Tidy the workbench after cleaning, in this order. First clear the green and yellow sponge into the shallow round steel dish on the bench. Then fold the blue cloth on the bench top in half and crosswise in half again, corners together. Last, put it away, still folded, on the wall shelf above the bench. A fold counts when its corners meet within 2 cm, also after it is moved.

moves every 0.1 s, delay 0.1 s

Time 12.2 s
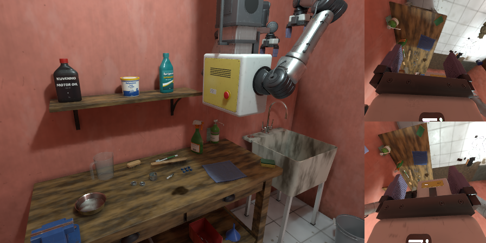C519 R662484583500600500549500413094e653459504 L648512642500600500549500413094e569482657

hold
R500503498 L500504499
R501509494500500500495 L499510497500501499500
R502518487500501500500 L499520494500503498500
R503526481500502500496 L498531491500505498500
R504534476e513503470 L498541488500506497500e495513510
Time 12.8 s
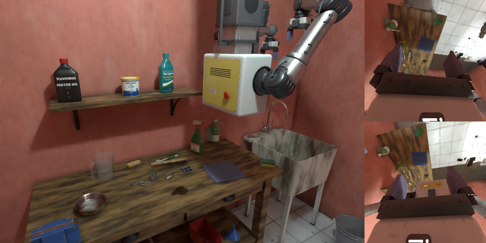C519 R663490579500600500548500413085e655460500 L648519640502600500547499412094e568484658

R505540472500502500496e513505467 L497547487501507496500e496515510
R505543469e514507466 L497550486501507496500e498517511
R505543469500502500495e514509468 L497551485500507496500e500518510
R506543470500502500500e513511470 L497551485500507496500e502518509
R505543469500502501496e513512472 L497551485500507496500e504519508
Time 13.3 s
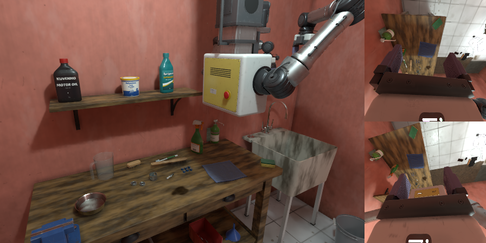C519 R666512563501600500545500411076e663463483 L646545632509600501535497406094e567492664

R505543469500502501500e512513473 L497550485500507496500e506519507
R505543470500502500495 L497550486500507496500e508519506
R505543470499502500500 L497551486500507496500e510520505
R505543469499502500496 L497551485501507496500
R506543469500502500500e515524474 L497551485501507496500
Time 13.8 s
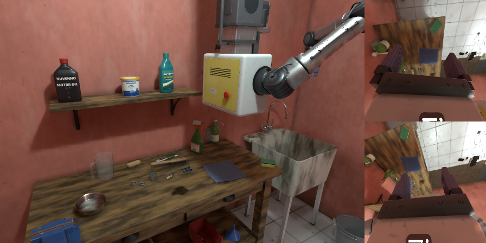C519 R669536546500600500542500409063e670470468 L645573624516599499521496402094e571503667

R506543469500502500496e520533472 L497550485500508496500
R505543470500502500500e520538472 L497550485500508496500
R505543470500502500495e518542471 L496551486501507496500
R505543469500502500500e515545470 L497550486501507496500
R505544469500502500496e512547469 L497550485500507496497e513541501
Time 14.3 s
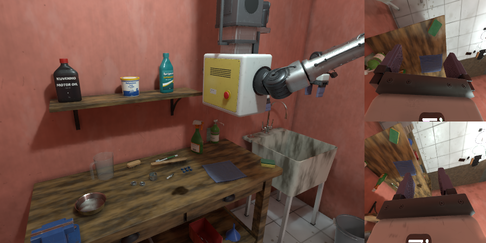C519 R672560529500600500539500408054e679488453 L643602616523597498507496400094e580517668

R505543470500502500500e507546470 L497551485500507496500e509549501
R505543470500502500495e502547469 L497551485500507496500e509546498
R505543469500502500500e497547468 L497550485501507495500e511541495
R505543469499502500496e493543469 L496550486501507496500e510540491
R505544469499502500500e489541470 L497551485500507496500e507541491
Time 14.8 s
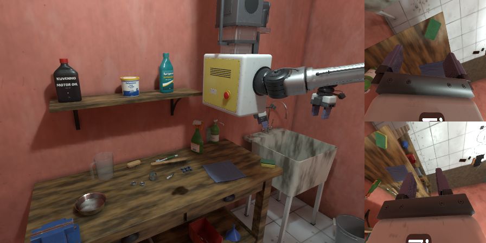C519 R675584512500600500535501406041e682514435 L641630607530595495493497400091e587540667

R505544470500502499496e486536471 L497551485500507496500e506542489
R505543470500503499500e483532472 L496550485501507496500e505541487
R505543469500502500496e481527475 L497550486501507496500e503541486
R505540471500502500500 L497547486500507496500e501538486
R504536475500502500500e485516483 L497542487500506496500e500534486
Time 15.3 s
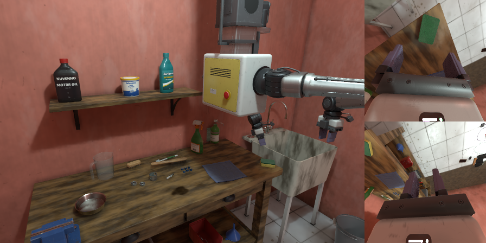C519 R677609496500600500531500405033e674533420 L640658599536593491479499402091e590563660

R503528481e488513488 L498532491501504497500
R502519486500501500500 L499521494500503498500
R502509493 L500511497500502499500
R501503498
hold
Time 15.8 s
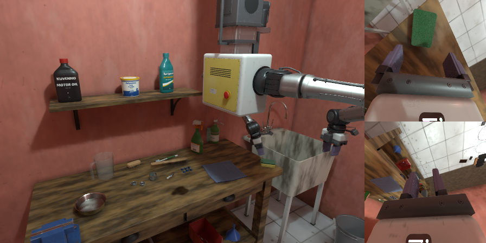C519 R679620488500600500529500404033e669539414 L639671595539591489473500404091e590575655

hold
L501502500
L507509500
L514517499
L521525498
L524531497
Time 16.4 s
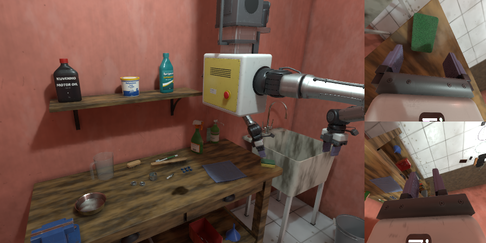C519 R679620488500600500529500404033e669539414 L643676595539591489473500404091e592577652

L521530497
L516526497e512514479
L512523498e510512481
L509520498e506512483
L505512499e502508490
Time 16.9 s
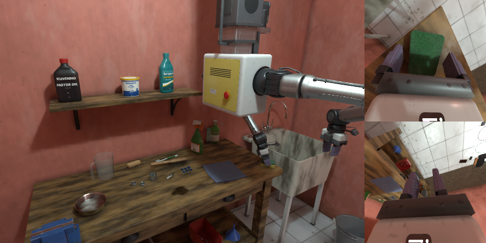C519 R679620488500600500529500404033e669539414 L653691594539591489473500404091e599586640

Le501503497
L500500500
L500500500500500500460
L500500500500500500460
L500500500500500500460
hold
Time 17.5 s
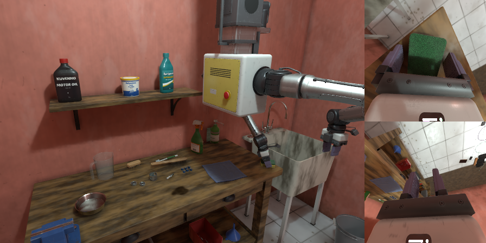C519 R679620488500600500529500404033e669539414 L654693593539591489473500404091e600588637

L500500500500500500468
hold
hold
hold
hold
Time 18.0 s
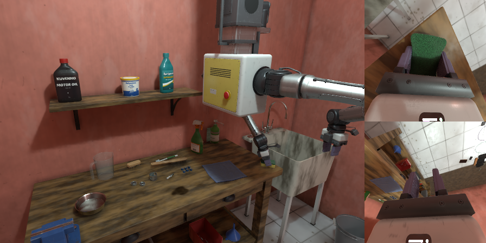C519 R679620488500600500529500404033e669539414 L654693593539591489473500404053e600588637

hold
L495488501
L489476502
L482467502e490481525
L477466497500499500500e487482524
L475473490500493500500e483495517
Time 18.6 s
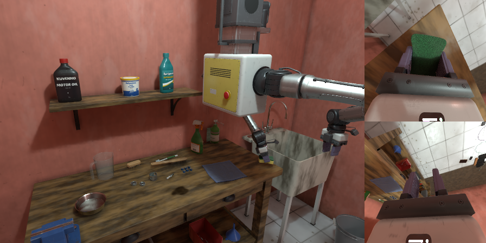C519 R679620488500600500529500404033e669539414 L649684594539591489473500404052e597583645

L474482483499486500500e481509508
L472488477499482500500e482518500
L471490474500482500500e484522494
L470492473500482500500e485524490
L469492473500482500500e486525487
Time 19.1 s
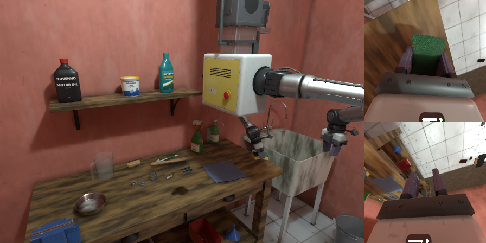C519 R679620488500600500529500404033e669539414 L635673584541591499497500400052e588587648

L469492473500482500500e487525485
L469492473500482500500e488525482
L469492473500482500500e489526479
L469492473500483500500e488526477
L469491473500483500500e487526475
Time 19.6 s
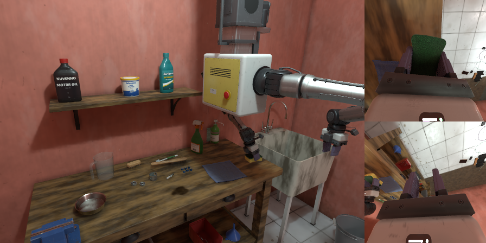C519 R679620488500600500529500404033e669539414 L618669570539591512531500405052e581601639

L469491473500482500500e486525472
L469492473500482500500e485525470
L468492473500482500500e484524468
L468492473501483500500e483523466
L470492474501484500500e482521467
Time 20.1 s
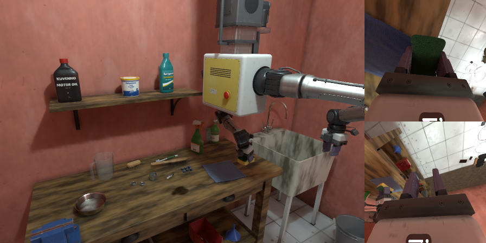C519 R679620488500600500529500404033e669539414 L600664555532591524561499421052e573615624

L475494478500486500500e484516472
L482495485500489500500
L491497492
L498500498500499500500
hold
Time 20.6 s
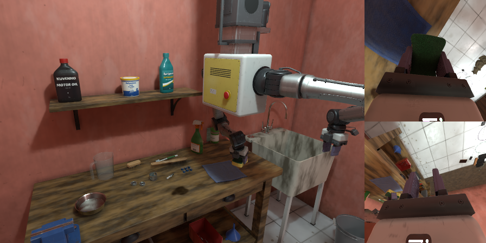C519 R679620488500600500529500404033e669539414 L589660545526591531577500437052e565622611

hold
hold
B497500503
B492500508
B487500515
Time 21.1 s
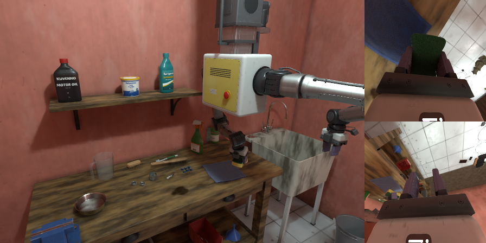C519 R679619488500600500530500405033e669539414 L588661545526591531578500437052e565622611

B481500521
B475501526
B470502532
B465502537
B460504542
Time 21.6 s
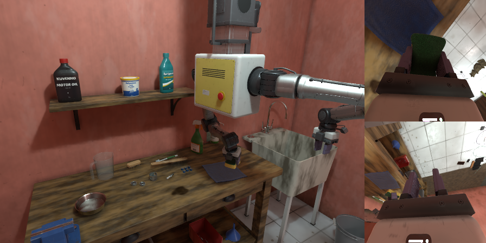C519 R670620493500600500539500408033e668539418 L575661541523591534583500445052e548622605

B454506547
L498500500 B449508551
B446511555
B442514558
B439517561
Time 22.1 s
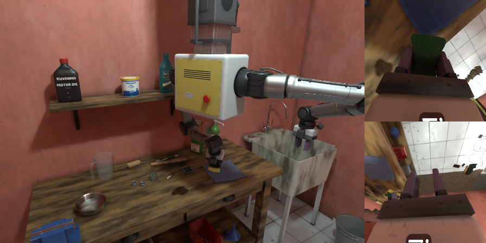C519 R650620503500600500556500417033e662539428 L547661531516591537592500462052e510622590

B437521563
B436525565
B435529567
B435533568
B437536568
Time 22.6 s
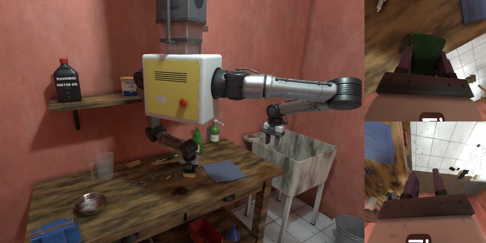C519 R614619514500600500574500433033e646539444 L508661516506591540599500486052e459622564

B440539567
R501500500 B443542566
B447543565
B451544563
B455544560
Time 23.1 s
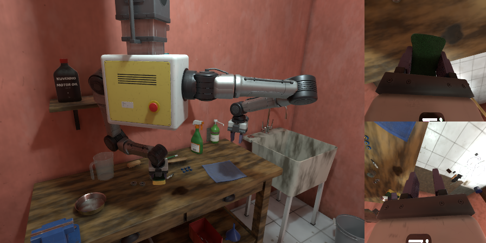C519 R570620524500600500589500454033e619539463 L466661499496591540599500511052e407622532

B460543558
B465542554
B470540550
B474537546
B478533542
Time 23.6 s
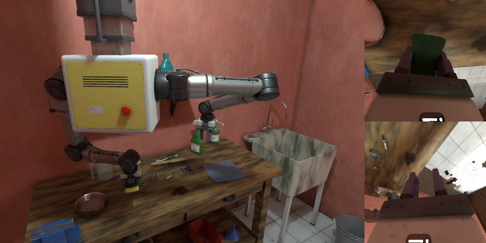C519 R530620530500600500596500473033e589539481 L433661484488591539595500531052e368622502

B482529536
B486525531
B490521526
B492516520
B494511514
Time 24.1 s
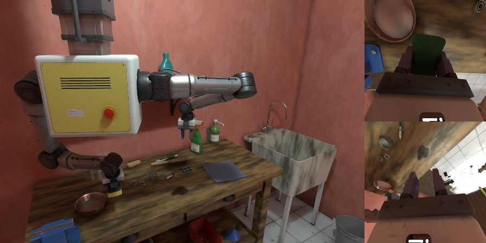C519 R505620533500600500599500486033e569539492 L415661476483591537590500543052e347622484

B497507508
hold
hold
hold
hold
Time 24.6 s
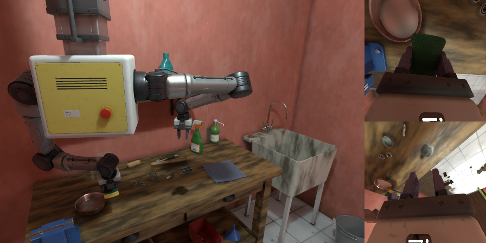C519 R502620533500600500599500488033e564539494 L413661474482591537590500545052e343622480

hold
hold
L489503503
L476507507
L462511511e462488505
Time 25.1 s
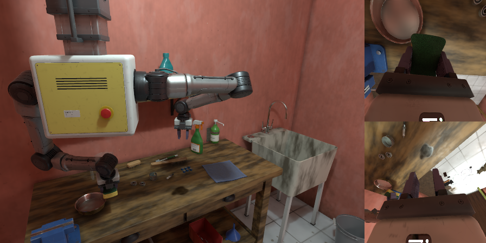C519 R502620533500600500599500488033e564539494 L410662475482591537590500545052e341622480

L456514513e455483506
L453516514e453480503
L454517513e457479500
L464522510e469484499
L477526507e483491497
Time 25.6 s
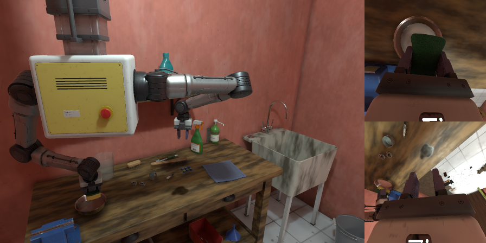C519 R501620533500600500599500488033e564539494 L386670482482591537590500545052e318613481

L489530503e495499496
L495531500e503503496
L499530500e507506497
L500526500500500500524e508506497
L500515500
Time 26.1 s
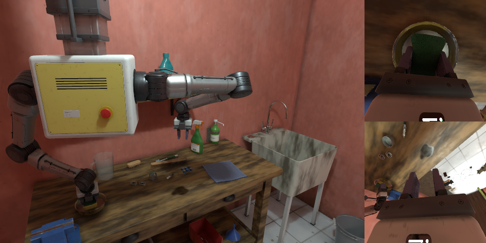C519 R501620533500600500599500488033e564539494 L381687483482591537590500545052e315612480

hold
L500500500
hold
hold
hold
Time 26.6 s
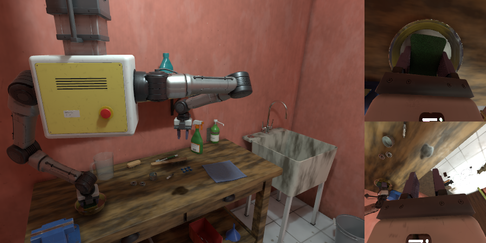C519 R502620533500600500599500488033e564539494 L381689483482591537590500545062e316613479

hold
hold
hold
L500498500
L500491500
L500481500
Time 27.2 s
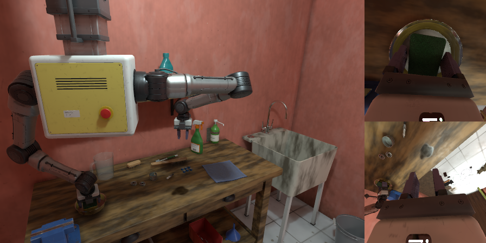C519 R502620533500600500599500488033e564539494 L381688483482591537590500545076e316613479

L500469500e492493505
L500461500e491491507
L500458501e491492506
L500459500e492493505
L500466500e495495504
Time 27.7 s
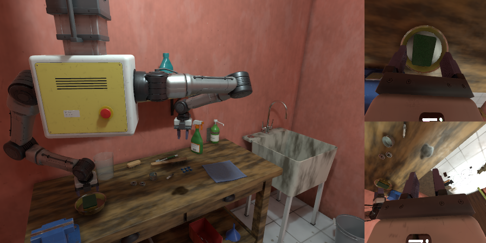C519 R501620533500600500599500488033e564539494 L381669483482591536590499544076e312609481

L500475501e497497503
L500487500e499499502
L500496500
hold
hold
hold
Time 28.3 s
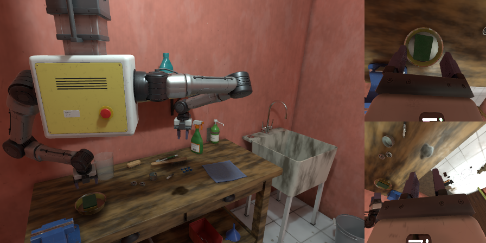C519 R502620533500600500599500488033e564539494 L381660483482591537590500545076e310608483

hold
B501497501
B503493504
B506487507
B508482509
B510477512
B512472515
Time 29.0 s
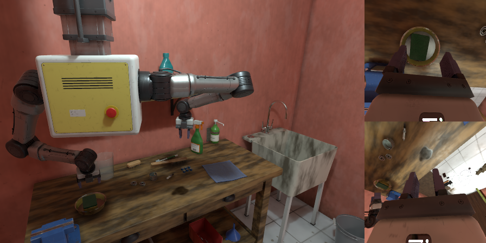C519 R505620538500600500599500489033e568539500 L385660485481591536589500546076e314608484

B513467517
B514462519
B516458522
B517453524
B517449526
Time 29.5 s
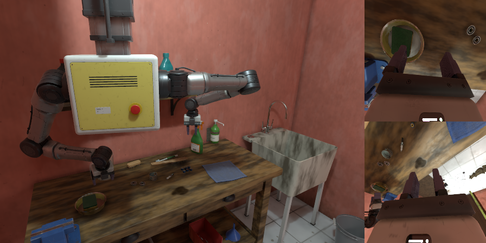C519 R516620553500600500600500496033e582539519 L401660492479591535585500552076e330608486

B518445527
B518441529
B517438530
B516435531
B515432532
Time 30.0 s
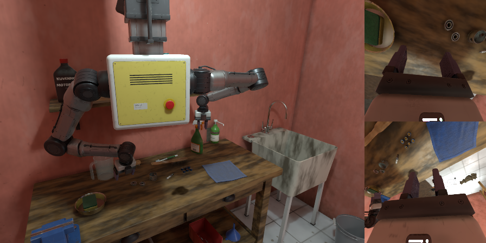C519 R534620576500600500600500507033e603539550 L426660504475591533579500561076e356608490

B514430534
B512429534
B510428534
B509428534
B507428534
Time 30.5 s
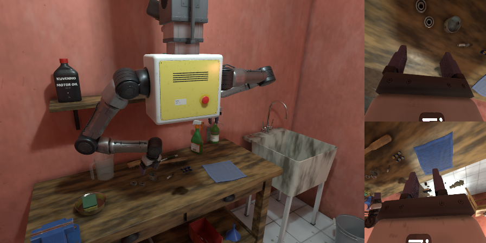C519 R555620602500600500598500519033e627539585 L457660517472591529571500571076e389608494

B505428533
B503429533
B501432532
B499435531
B498437529
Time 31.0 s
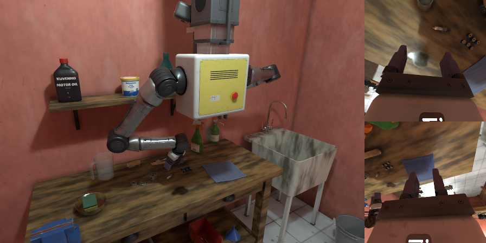C519 R575620627500600500595500532033e648539619 L488660530468591525561500579076e424608499

B497440528
B495445526
B494449525
B495453523
B495457521
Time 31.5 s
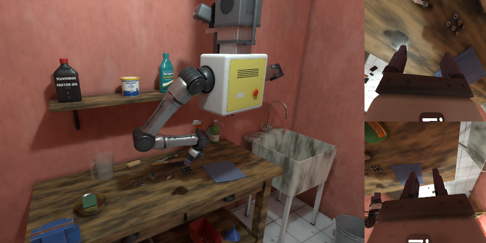C519 R590620646500600500591500542033e664539645 L514660540466591522553500585076e454608502

B494463518
B494468515
B495473513
B496479511
B496484508
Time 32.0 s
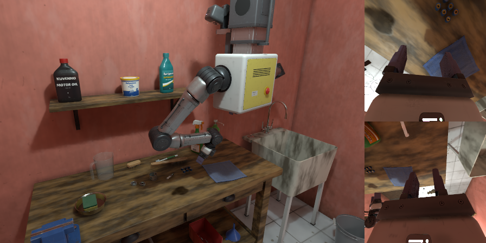C519 R600620657500600500588500548033e674539662 L531660546464591519547500588076e473608505

B497490505
B499495503
hold
hold
hold
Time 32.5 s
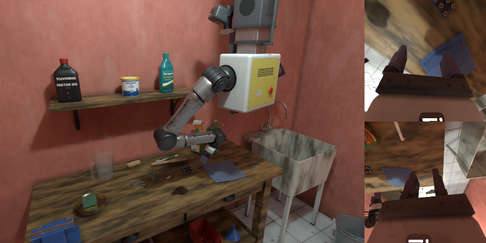C519 R602620660500600500587500549033e676539666 L535660548464591519545500589076e479608505

hold
R499505493500496500500 L500500502499504500500
R498511484500491500500 L500501504498509500496
R497517477500486500500 L500502506497513500500
R496520473500483500500e486514507 L500502507496516501493
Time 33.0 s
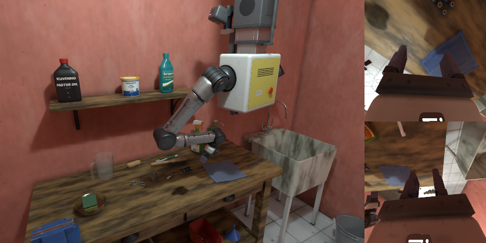C519 R601622656500600500584500555033e674540667 L535660549465592520551501586076e478607506

R496521471500482500500e484515508 L501502508496517501500
R496521470500482500500 L501502508496518500495
R495521471500483500500 L501502508496518500500e491491516
R495522471500483500500 L500501508496517500497e492491517
R496521471500482500500e477522506 L501501508496517500500e493491516
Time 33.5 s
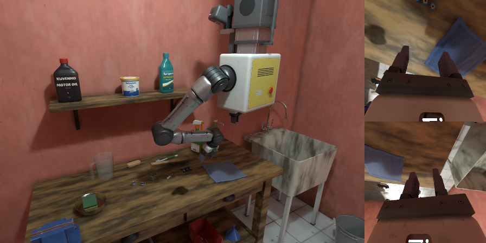C519 R599633641500600500561500579033e664547671 L536662553471593523576507565067e474603514

R496521470500482500500e478524504 L501502507496518500500e493491515
R496521470499482500500e480528501 L501502507496518500500e493491515
R496521471500482500500e480529499 L500502508496517500495e494491516
R496521471500483500500 L501502508496517500500
R495521471500483500500 L501502507496517501500
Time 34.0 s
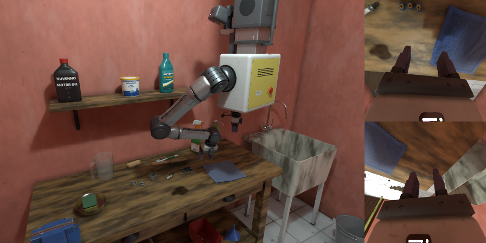C519 R597645625500600500531500595033e651562673 L536663557479595525593511536059e470599522

R496522471500482500500 L500502507496518501500
R497522470500482500500e481531491 L501502507495518500495
R496521471500482500500e482532488 L501502507495517500500e496492511
R496521471500482500500e476528489 L501502507496517500497e498496505
R495521470500483500500e472526489 L500502508496517500500e497494508
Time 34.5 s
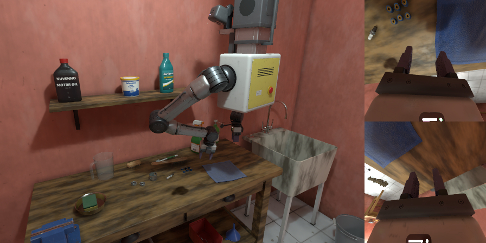C519 R595657609500600500498500600033e638578669 L537664561486596522599514502054e468594530

R495520472500483500500e477526486 L500502508496517500500e497491513
R497517476500485500500 L501502507496518500500e498494510
R499513481499489500500 L501502506496518500495e499496505
R499507490500494500500 L500502507496517500500e499494509
R499502498 L500502508496517501500e499492514
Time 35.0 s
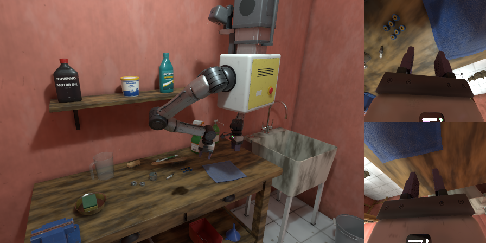C519 R593667594500600500469500595033e626590663 L537665565493598519594513468046e467591534

L501502508496518501500e500494511
L501502507496518500495e500496506
L500502506496517500500
L500501507496517500500
L501501508496517500500e501494512
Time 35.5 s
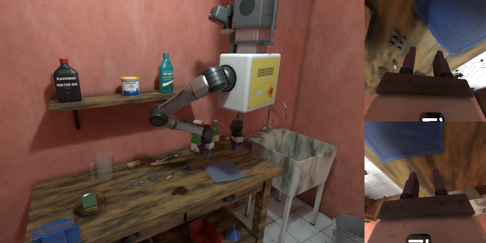C519 R593668594500600500468500595033e625591662 L537666568497599513578510438041e467587540

L500502507496517501495e502498507
L501502505496518500500e503496510
L500502507496518500497e503492515
L499502508496517501500e503495512
L500502506496517501500e503499507
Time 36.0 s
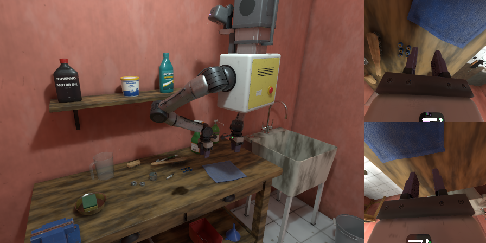C519 R593668594500600500468500595033e625591662 L537667572500600505553505415033e468584547

L501501504497514500500e502498507
L500501504498510500500e502496509
L499500503499506500500e502497506
L500500501499502500500
hold
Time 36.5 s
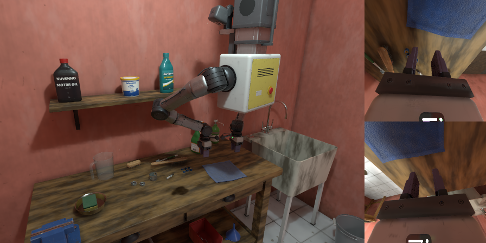C519 R593668594500600500468500595033e625591662 L537668575500600501532501405033e469582551

hold
R496511507 L501511508
R491523514 L502523517
R486533521 L504533526500499500500
R484539523499499501500 L504539529
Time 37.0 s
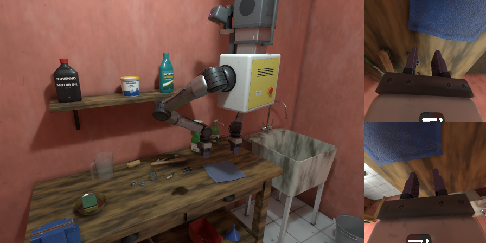C519 R591673597500600501468500595033e625591662 L537673578500600500532500405033e472585553

R486540520e489506495 L504540525
R490537515 L503537519e524522502
R494530508e499513490 L501530510e517522492
R499522502e508514488 L500522502
R501511499e507509492 L500511499
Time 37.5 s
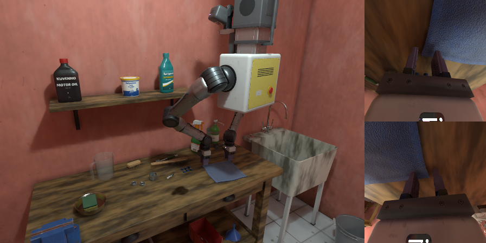C519 R584693606500600500467500594033e621595659 L539693590500600499533499406033e485596555

R500503501 L500503500
hold
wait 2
R500502500 L500502500
L500503500
R500503500 L500504499
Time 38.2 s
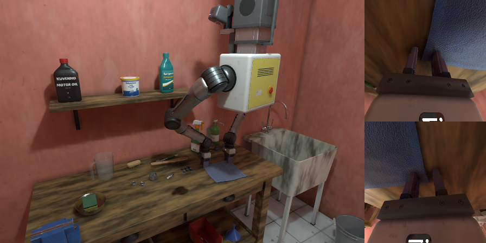C519 R584696606500600499467501594033e623598657 L539696590500600500533500406033e486598555

R500500500 L500500500
hold
hold
hold
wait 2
R501502500501500500489 L499501499501499500489
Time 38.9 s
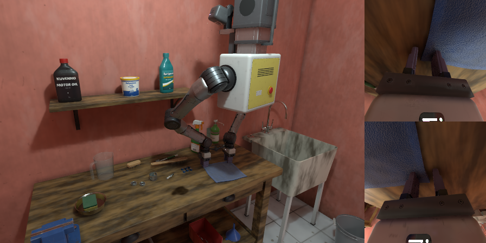C519 R584696606500600499467500594033e623598657 L539696590500600500533500406033e486598555

R501503500501500499479 L499502499501499500479
L499502499
L499502499
hold
hold
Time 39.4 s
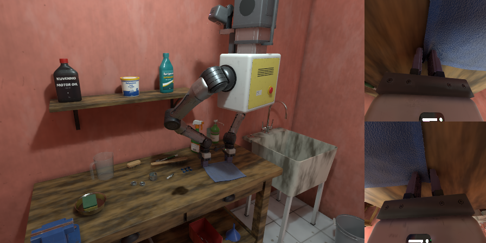C519 R584696606500600499467501594019e622598656 L539696590500600500534500406013e486598554

hold
R501503502501500500494 L499502500501500500494
R501503502501500500494 L499502500501500500494
hold
L499502500500499501500
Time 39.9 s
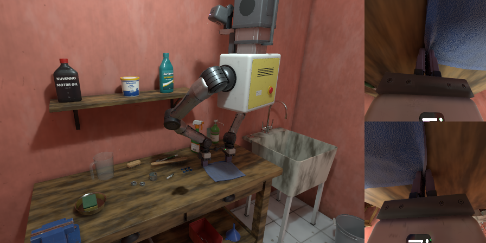C519 R584696606500600499467501594007e623598656 L539696590501600501533500406006e486598554

hold
hold
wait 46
R502491496 L500491496
R504478490 L502478490
R507470480 L505470482
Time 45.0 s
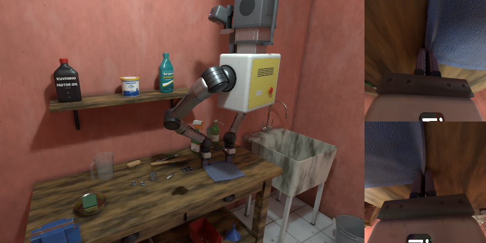C519 R585694605500600500467500594004e623597657 L539694589500600501534501406006e485598554

R509467473 L508468474
R511469466e501504496 L509471468500501500500
R512475463e498510491 L510477464499501500500
R513486459501500500500e496518483 L511487461
R514498456e496524476 L513498458
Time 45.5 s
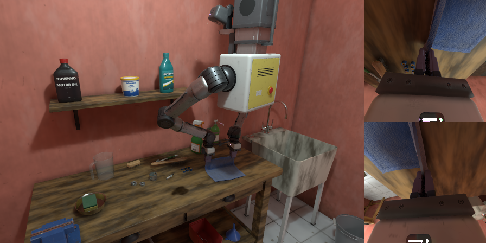C519 R590678590500600500467500594004e625599656 L543679575500600501533501406006e477594548

R514511457e497526471 L512510459e504518474
R513519461e498525470 L510517463e507522468
R511519468e498520474 L508517470e507519473
R508515477 L506514478e506514477
R504508489 L503508490e504508486
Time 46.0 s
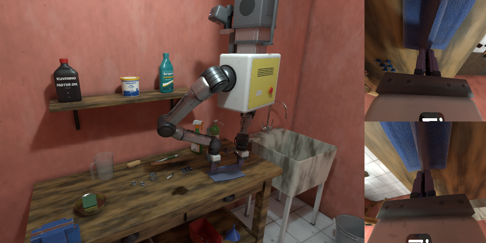C519 R597683569500600501467499594004e623611641 L550683554500600500533500406006e478603534

Le501503495
hold
L500500500
L500500499
R501501499 L500501498
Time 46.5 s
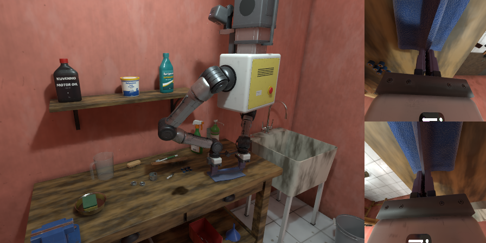C519 R598685566500600501467499594004e623613638 L551685552500600500533500406006e479605531

R503505492499500500500 L502505493500501500500
R505510485 L505510487
R505515488 L504515489
R502517495500500500526 L502517495500500500524
R500511500 L500511500
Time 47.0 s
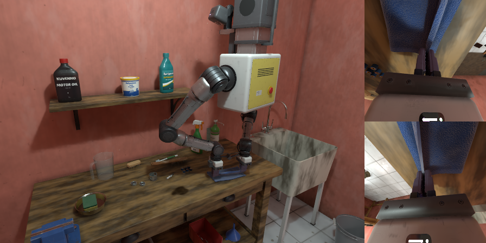C519 R599689561500600500467500594004e624616635 L552689548500600500533500405006e481607528

R500504500 L500504500
hold
hold
hold
hold
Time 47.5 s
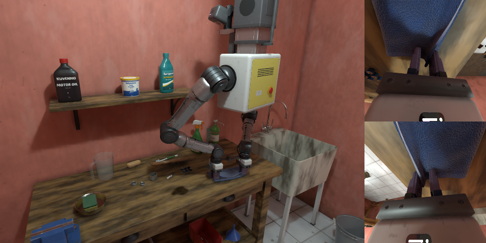C519 R599692561500600500467500594024e624617633 L552692548500600500532500405027e482608528

hold
R500498499 L500498500
R501486497 L501486497e497500488
R502475494500501500500 L501475493e493498483
R501475494500505500500 L497473491e489494487
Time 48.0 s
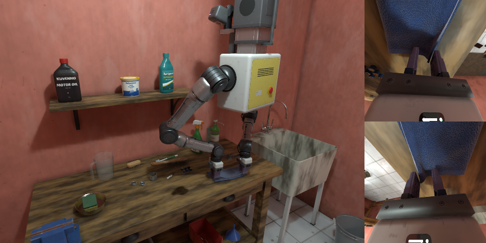C519 R600688560500600500467500594030e624616634 L552688547500600500533500405030e482608526

R501481498500509500500 L491476494
R500488500500513500500 L487482495
R500494500500517500503e511501498 L487488495
R501497499500518500500 L485491495
R500498501500518500500 L483491496
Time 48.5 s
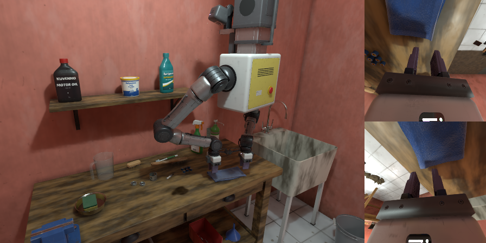C519 R600680559500600500490500599030e629616634 L547678543500600500532500405030e475603520

R500498501500518500500 L483491496
R499497501500518500500 L483491496
R499497501500518500500 L483491496
R500497501500518500503e511500496 L483491497
R500498501500518500500 L483491496
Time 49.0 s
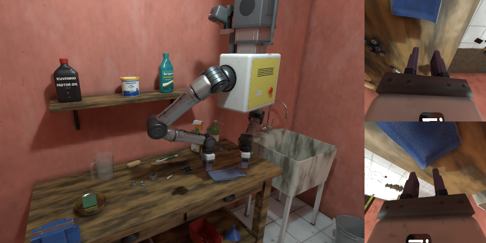C519 R600679560500600500524500597036e637617631 L537673541500600500533500405030e467596515

R499498501500518500500 L482492496
R500498501500518500500 L483492496
R500498502500518500500 L483491497
R500498502500518500500e510501495 L483491496
R499497501500518500503 L483491496e492489479
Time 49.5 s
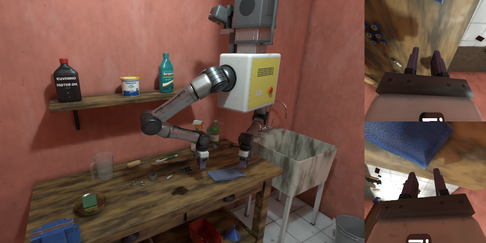C519 R600678561501600500556500583036e644617628 L528668539500600500532500405030e461588509

R499497501500518500500 L483491496e494489478
R500498501500518500504 L483491495
R500498502501518500500 L482491497
R499498502500518500500 L483491496
R499498501500518500500 L483491496
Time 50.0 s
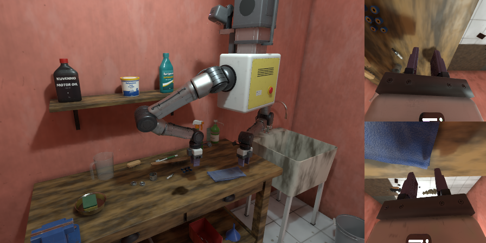C519 R599676561501600500581500559040e649617624 L518663537500600500532500405030e456581500

R500498502500518500500e509500494 L483492496
R500498501500516500500 L485493497
R499498501500513500500 L489494498
R500499500500507500500 L493496498
hold
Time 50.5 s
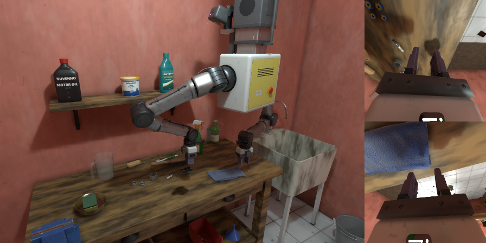C519 R599675562501600499594500534040e654617621 L511659535500600500533500405030e453573493

L500500500
hold
R500501501
R500508506500500502500
R499516512499500505500
R499525518498500507500e507491514
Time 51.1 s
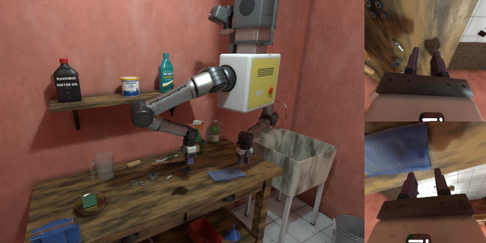C519 R599678564498600499594502533040e655617621 L511658535500600500532500405030e453572493

R499530520498500509500e506490514
R500530515498500506500e503495508
R501528508499500503500e499500501
R499522503
R499515501
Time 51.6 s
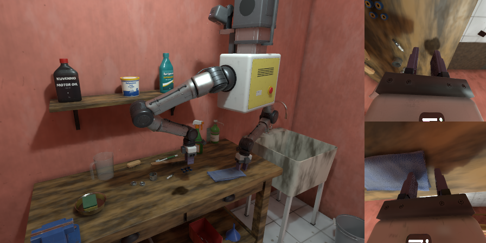C519 R599693571488599496594512533040e657614626 L511659535500600500532500405030e453572493

R500507500
R500502500500500500493
R498502499499500501500
R496502498499500502484
R494502498499500504500
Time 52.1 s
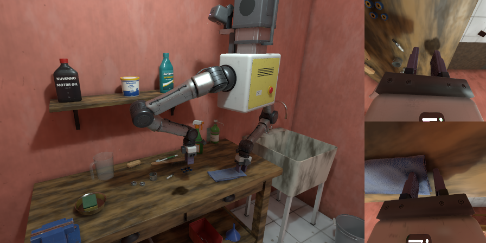C519 R598696571487599495593514533031e657614625 L511659535500600500532500405030e453572493

R494502498499500505490
R495501498498500506500
R496501498497500507491
R496501498497500510500
R497501499497500511500
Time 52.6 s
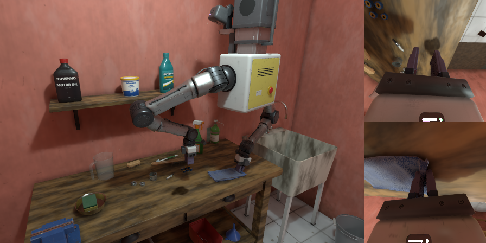C519 R595695570476597491591526532010e658614625 L511659535500600500532500405030e453572493

R497501499497500507500
R497502499499500503495
R497502499500500501495
hold
hold
hold
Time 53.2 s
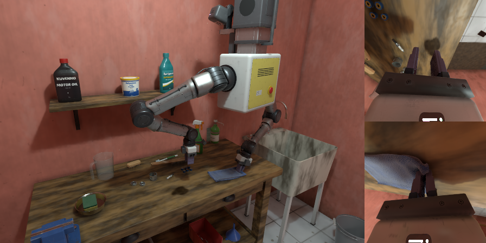C519 R595695570468594489588534532007e661612625 L511659535500600500532500405030e453572493

hold
R493489498501501498500e494502503
R486475496502501494500e488503504
R478467493503500490500e478509500
R471466490504500488500e467515494
R463471487505500486500e454521487
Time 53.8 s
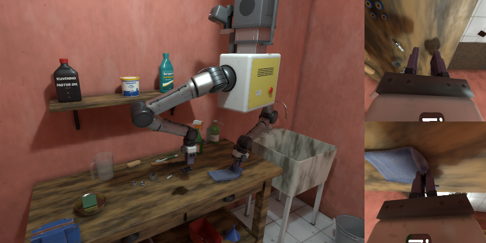C519 R588685568478597492592523532007e656614626 L511659535500600500532500405030e453572493

R458479486505500484500e444522479
R455494486505500484500e440520474
R456507486505500486500e441516471
R463512489504500488500e450510473
R473512491503500491500e463505479
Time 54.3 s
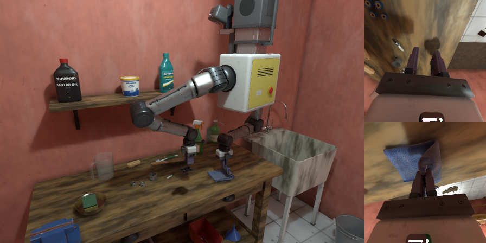C519 R565680560505600502594495533007e628625614 L511659535500600500532500405030e453572493

R486508496502500495500
hold
hold
R500500500
hold
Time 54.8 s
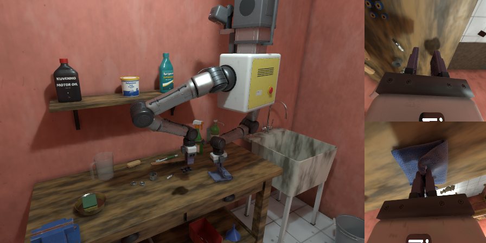C519 R560683559511599504594488533007e617626608 L511659535500600500532500405030e453572493

R499501499
R497505499501500499500
R493510497501500498500
R489513496501500498500
R489513496500500498500
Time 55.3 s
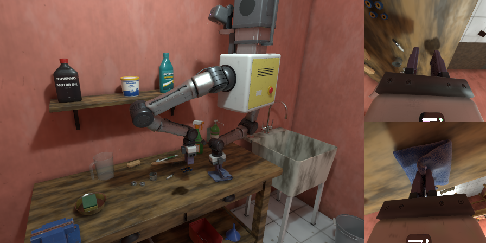C519 R558686558513599505594486533007e615626606 L511659535500600500532500405030e453572493

R490513497501500497500
R491511497501500498527
R494506497500500499500
hold
hold
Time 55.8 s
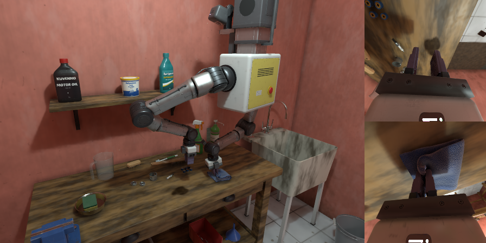C519 R553691556517598506593482532010e609626601 L511658535500600500532500405030e453572493

R500500500
hold
hold
hold
R500498500
R497488499499500502500
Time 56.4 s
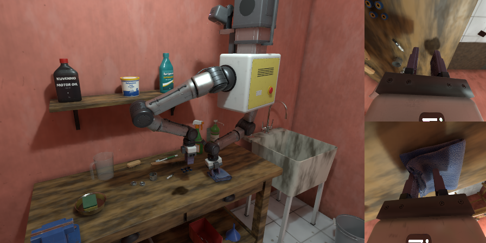C519 R553691556517598506593482532034e609626601 L511659535500600500532500405030e453572493

R495477497499500505505
R504471496498500507500e511499512
R518471495497500508512
R533479495497500507500
R542489495498500505508
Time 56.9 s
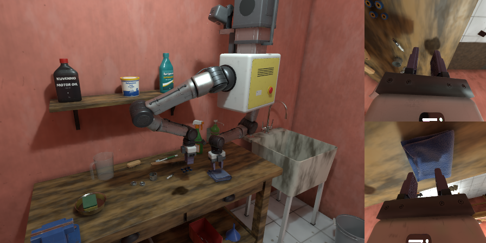C519 R557678554505600502594494533045e615626606 L511658535500600500532500405030e453572493

R539495496499500504500
R529496497499500503500
R515498498
R505500499
hold
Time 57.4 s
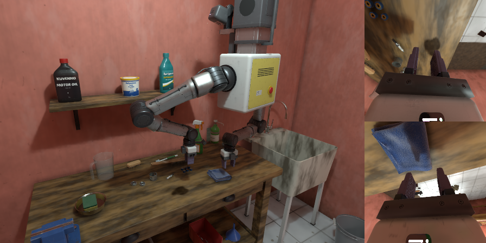C519 R573675553500600500594500533049e631626610 L511659535500600500532500405030e453572493

R500500500
R500501501500500501500e498499504
R499508506499500504500
R498517513497500508500
R498524517496499511500
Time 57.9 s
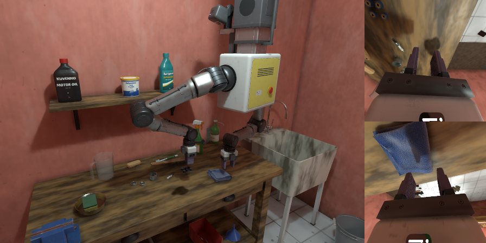C519 R572678554496600499594504533049e631625611 L511658535500600500532500405030e453572493

R498527518496499513500
R498528514497500509500e510495511
R499527508498500504500e502498505
R498521503499500502500
R500515501
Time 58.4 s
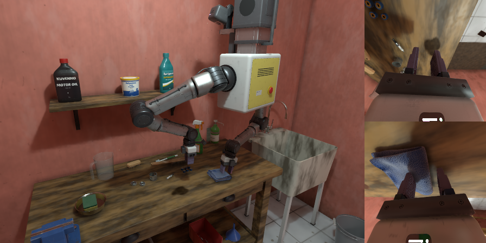C519 R571692561481598493592521533049e637623618 L511658535500600500533500405030e453572493

R500508500
R500503500500500500491
R498502499500500502500
R496502499499500504482
R494503498498500506500
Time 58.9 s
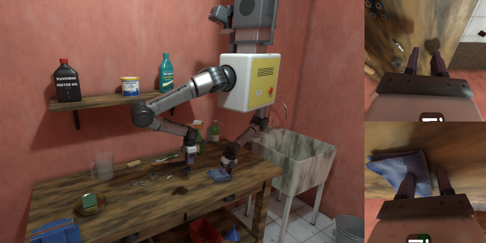C519 R571694561479597493592523533050e638623617 L511659535500600500532500405030e453572493

R492503497497500507474
R490503497497500509500
R487504496496500512466
R489503496495500514500
R493503497495500515490e512498500
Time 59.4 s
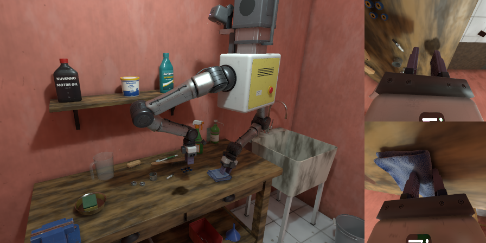C519 R569694561466593488588536531025e641622617 L511659535500600500533500405030e453572493

R494501497496500510490e507499500
R495501497498500504491e501500499
R494501497500500502491e498501498
R496501498500500501491
hold
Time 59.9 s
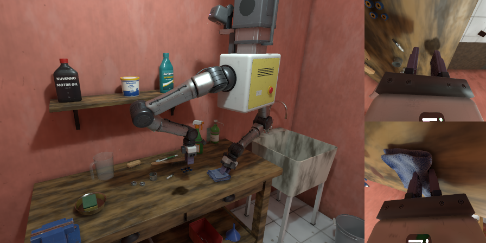C519 R566694560455588484583548530016e644622617 L511659535500600500532500405030e453572493

R501501500500500500492
R501501500500500500492
R501501500500500499493
R501501500500500499493
R501501500500500499493
hold
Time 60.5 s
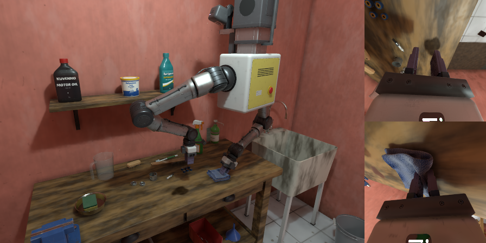C519 R566694560454587484582549530014e643622617 L511658535500600500532500405030e453572493

R500494500
R499480500
R497465499500501499500e502496509
R495453499e500496510
R493449499501499499500e496497511
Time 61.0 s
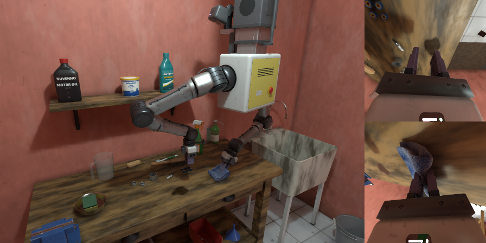C519 R565683559455588484583548529013e644621619 L511658535500600500532500405030e453572493

R491451501501496499500e490497512
R488455502500491499500e483496517
R486459504500486500500e475494522
R485461505501482500500e469492526
R484462506501481499500e465489526
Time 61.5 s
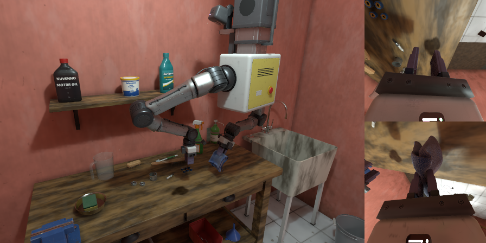C519 R559658560459588478577547542013e637619628 L511659535500600500532500405030e453572493

R484463506500481499500e462487525
R484463506500481499500e461485524
R485463506501481499500e460482523
R484462506501481499500
R484463507500481499500
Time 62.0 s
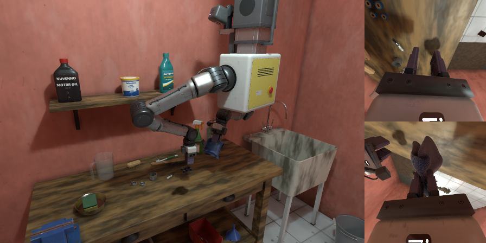C519 R551637564470589466558545568013e617611641 L511658535500600500532500405030e453572493

R485463506500481499500
R486466506501483499500
R488471505501485499500
R492480503500490499500
R497491502
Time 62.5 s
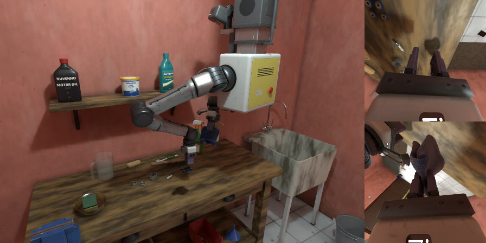C519 R543619567483590459535544583012e598599650 L511658535500600500532500405030e453572493

R499499500500499500500
hold
hold
hold
hold
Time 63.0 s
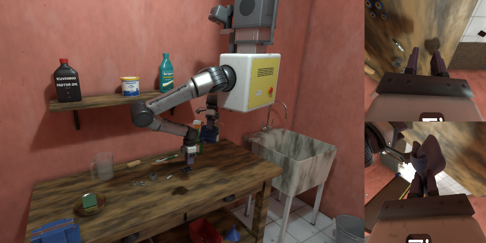C519 R543618567484590459533544583012e595597650 L511658535500600500532500405030e453572493

hold
hold
hold
hold
hold
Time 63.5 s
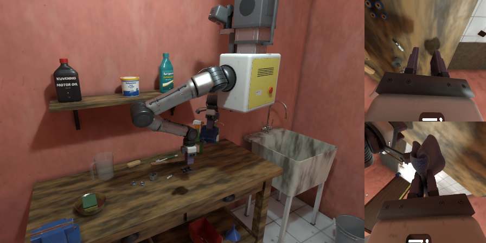C519 R543618567484590459533544583012e596597650 L511659535500600500532500405030e453572493

hold
hold
hold
hold
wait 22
R498490503501496500500
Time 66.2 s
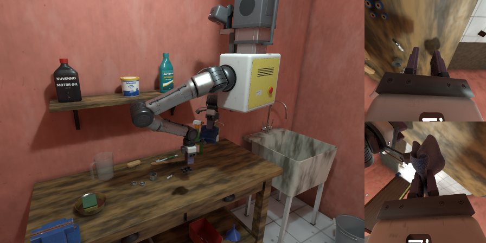C519 R543618567484590459533544583012e596597650 L511659535500600500532500405030e453572493

R496480506503492500500
R492469509505488500500
R490461511507486500500
R490457512508484501500e466460510
R490457512507483500500e468458509
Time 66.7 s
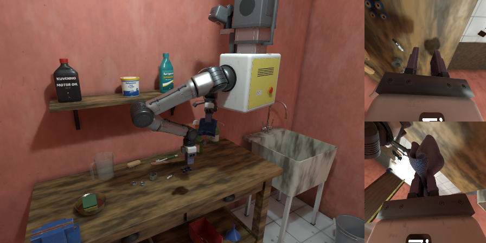C519 R540605571490593464519538591012e585587654 L511659535500600500532500405030e453572493

R490457512507484500500
R489456512507484500500
R489456513508484500500
R489457513508484500500e481446507
R490458513507483501500e486441507
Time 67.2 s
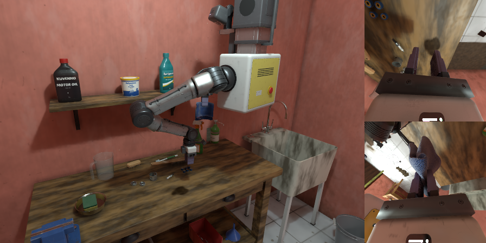C519 R534581577499597475490525596012e570564657 L511658535500600500532500405030e453572493

R489458514507483501500e490439504
R489464516507484500500e496445504
R487470520507486500500e502451504
R486479527504491500500e510469508
R484486532
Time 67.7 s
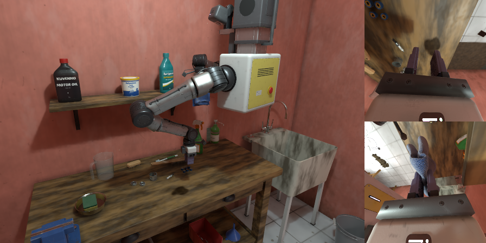C519 R528561586504599489462512592012e566534660 L511659535500600500532500405030e453572493

R483495535
R484501536e516496511
R485504534e516489510
R486504531e512492507
R488505528
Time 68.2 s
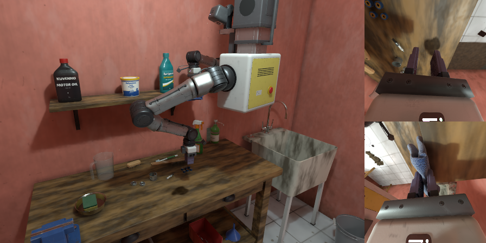C519 R519558604505599490459511591012e574528665 L511658535500600500533500405030e453572493

R489505525
R489506525
R489506525
R489506524
R489507524
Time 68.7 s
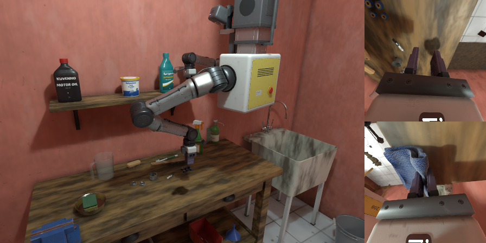C519 R512561619505599490460511591012e578530668 L511658535500600500532500405030e453572493

R490506523
R491505520
R495503512
hold
hold
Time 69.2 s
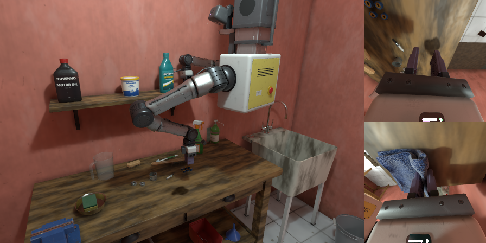C519 R508564630505599490460511591012e578532668 L511659535500600500532500405030e453572493

hold
R499500501500500501510
R498500503500500501523
R498500504
R499498503501499500526
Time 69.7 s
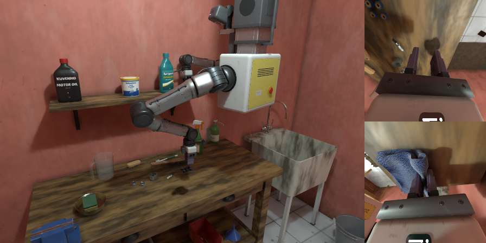C519 R507564630504599490460511591012e579532668 L511659535500600500532500405030e453572493

R499491503
R499481502500500500518
R501468498e500476498
R505460491500500500509e501461496
R513466477e502466496
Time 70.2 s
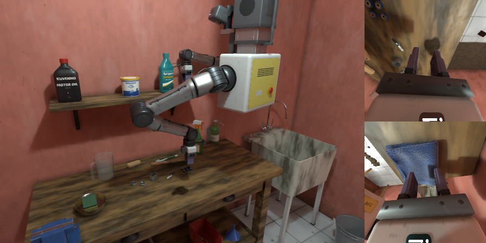C519 R507553630504599490459511591044e578527668 L511658535500600500533500405030e453572493

R520477463500500500508e500480496
R523484455e498487496
R523486456500500499504e495487494
R519489463
R514492472499500500500
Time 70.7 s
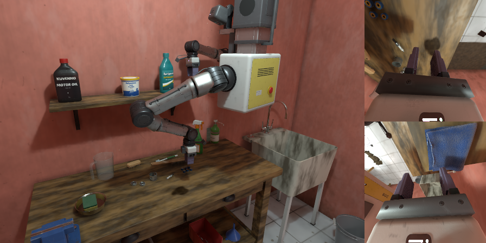C519 R518542610504600491459510591060e578514666 L511658535500600500532500405030e453572493

R508496484
hold
hold
hold
hold
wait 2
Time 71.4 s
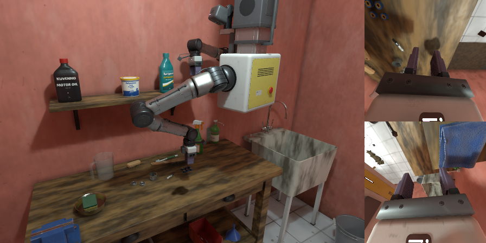C519 R521540605504599490459511591060e577512664 L511659535500600500532500405030e453572493

hold
hold
hold
hold
R500499500
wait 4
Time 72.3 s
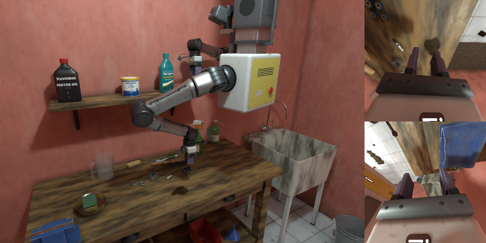C519 R521540605504599490459511591060e577512664 L511659535500600500532500405030e453572493

done
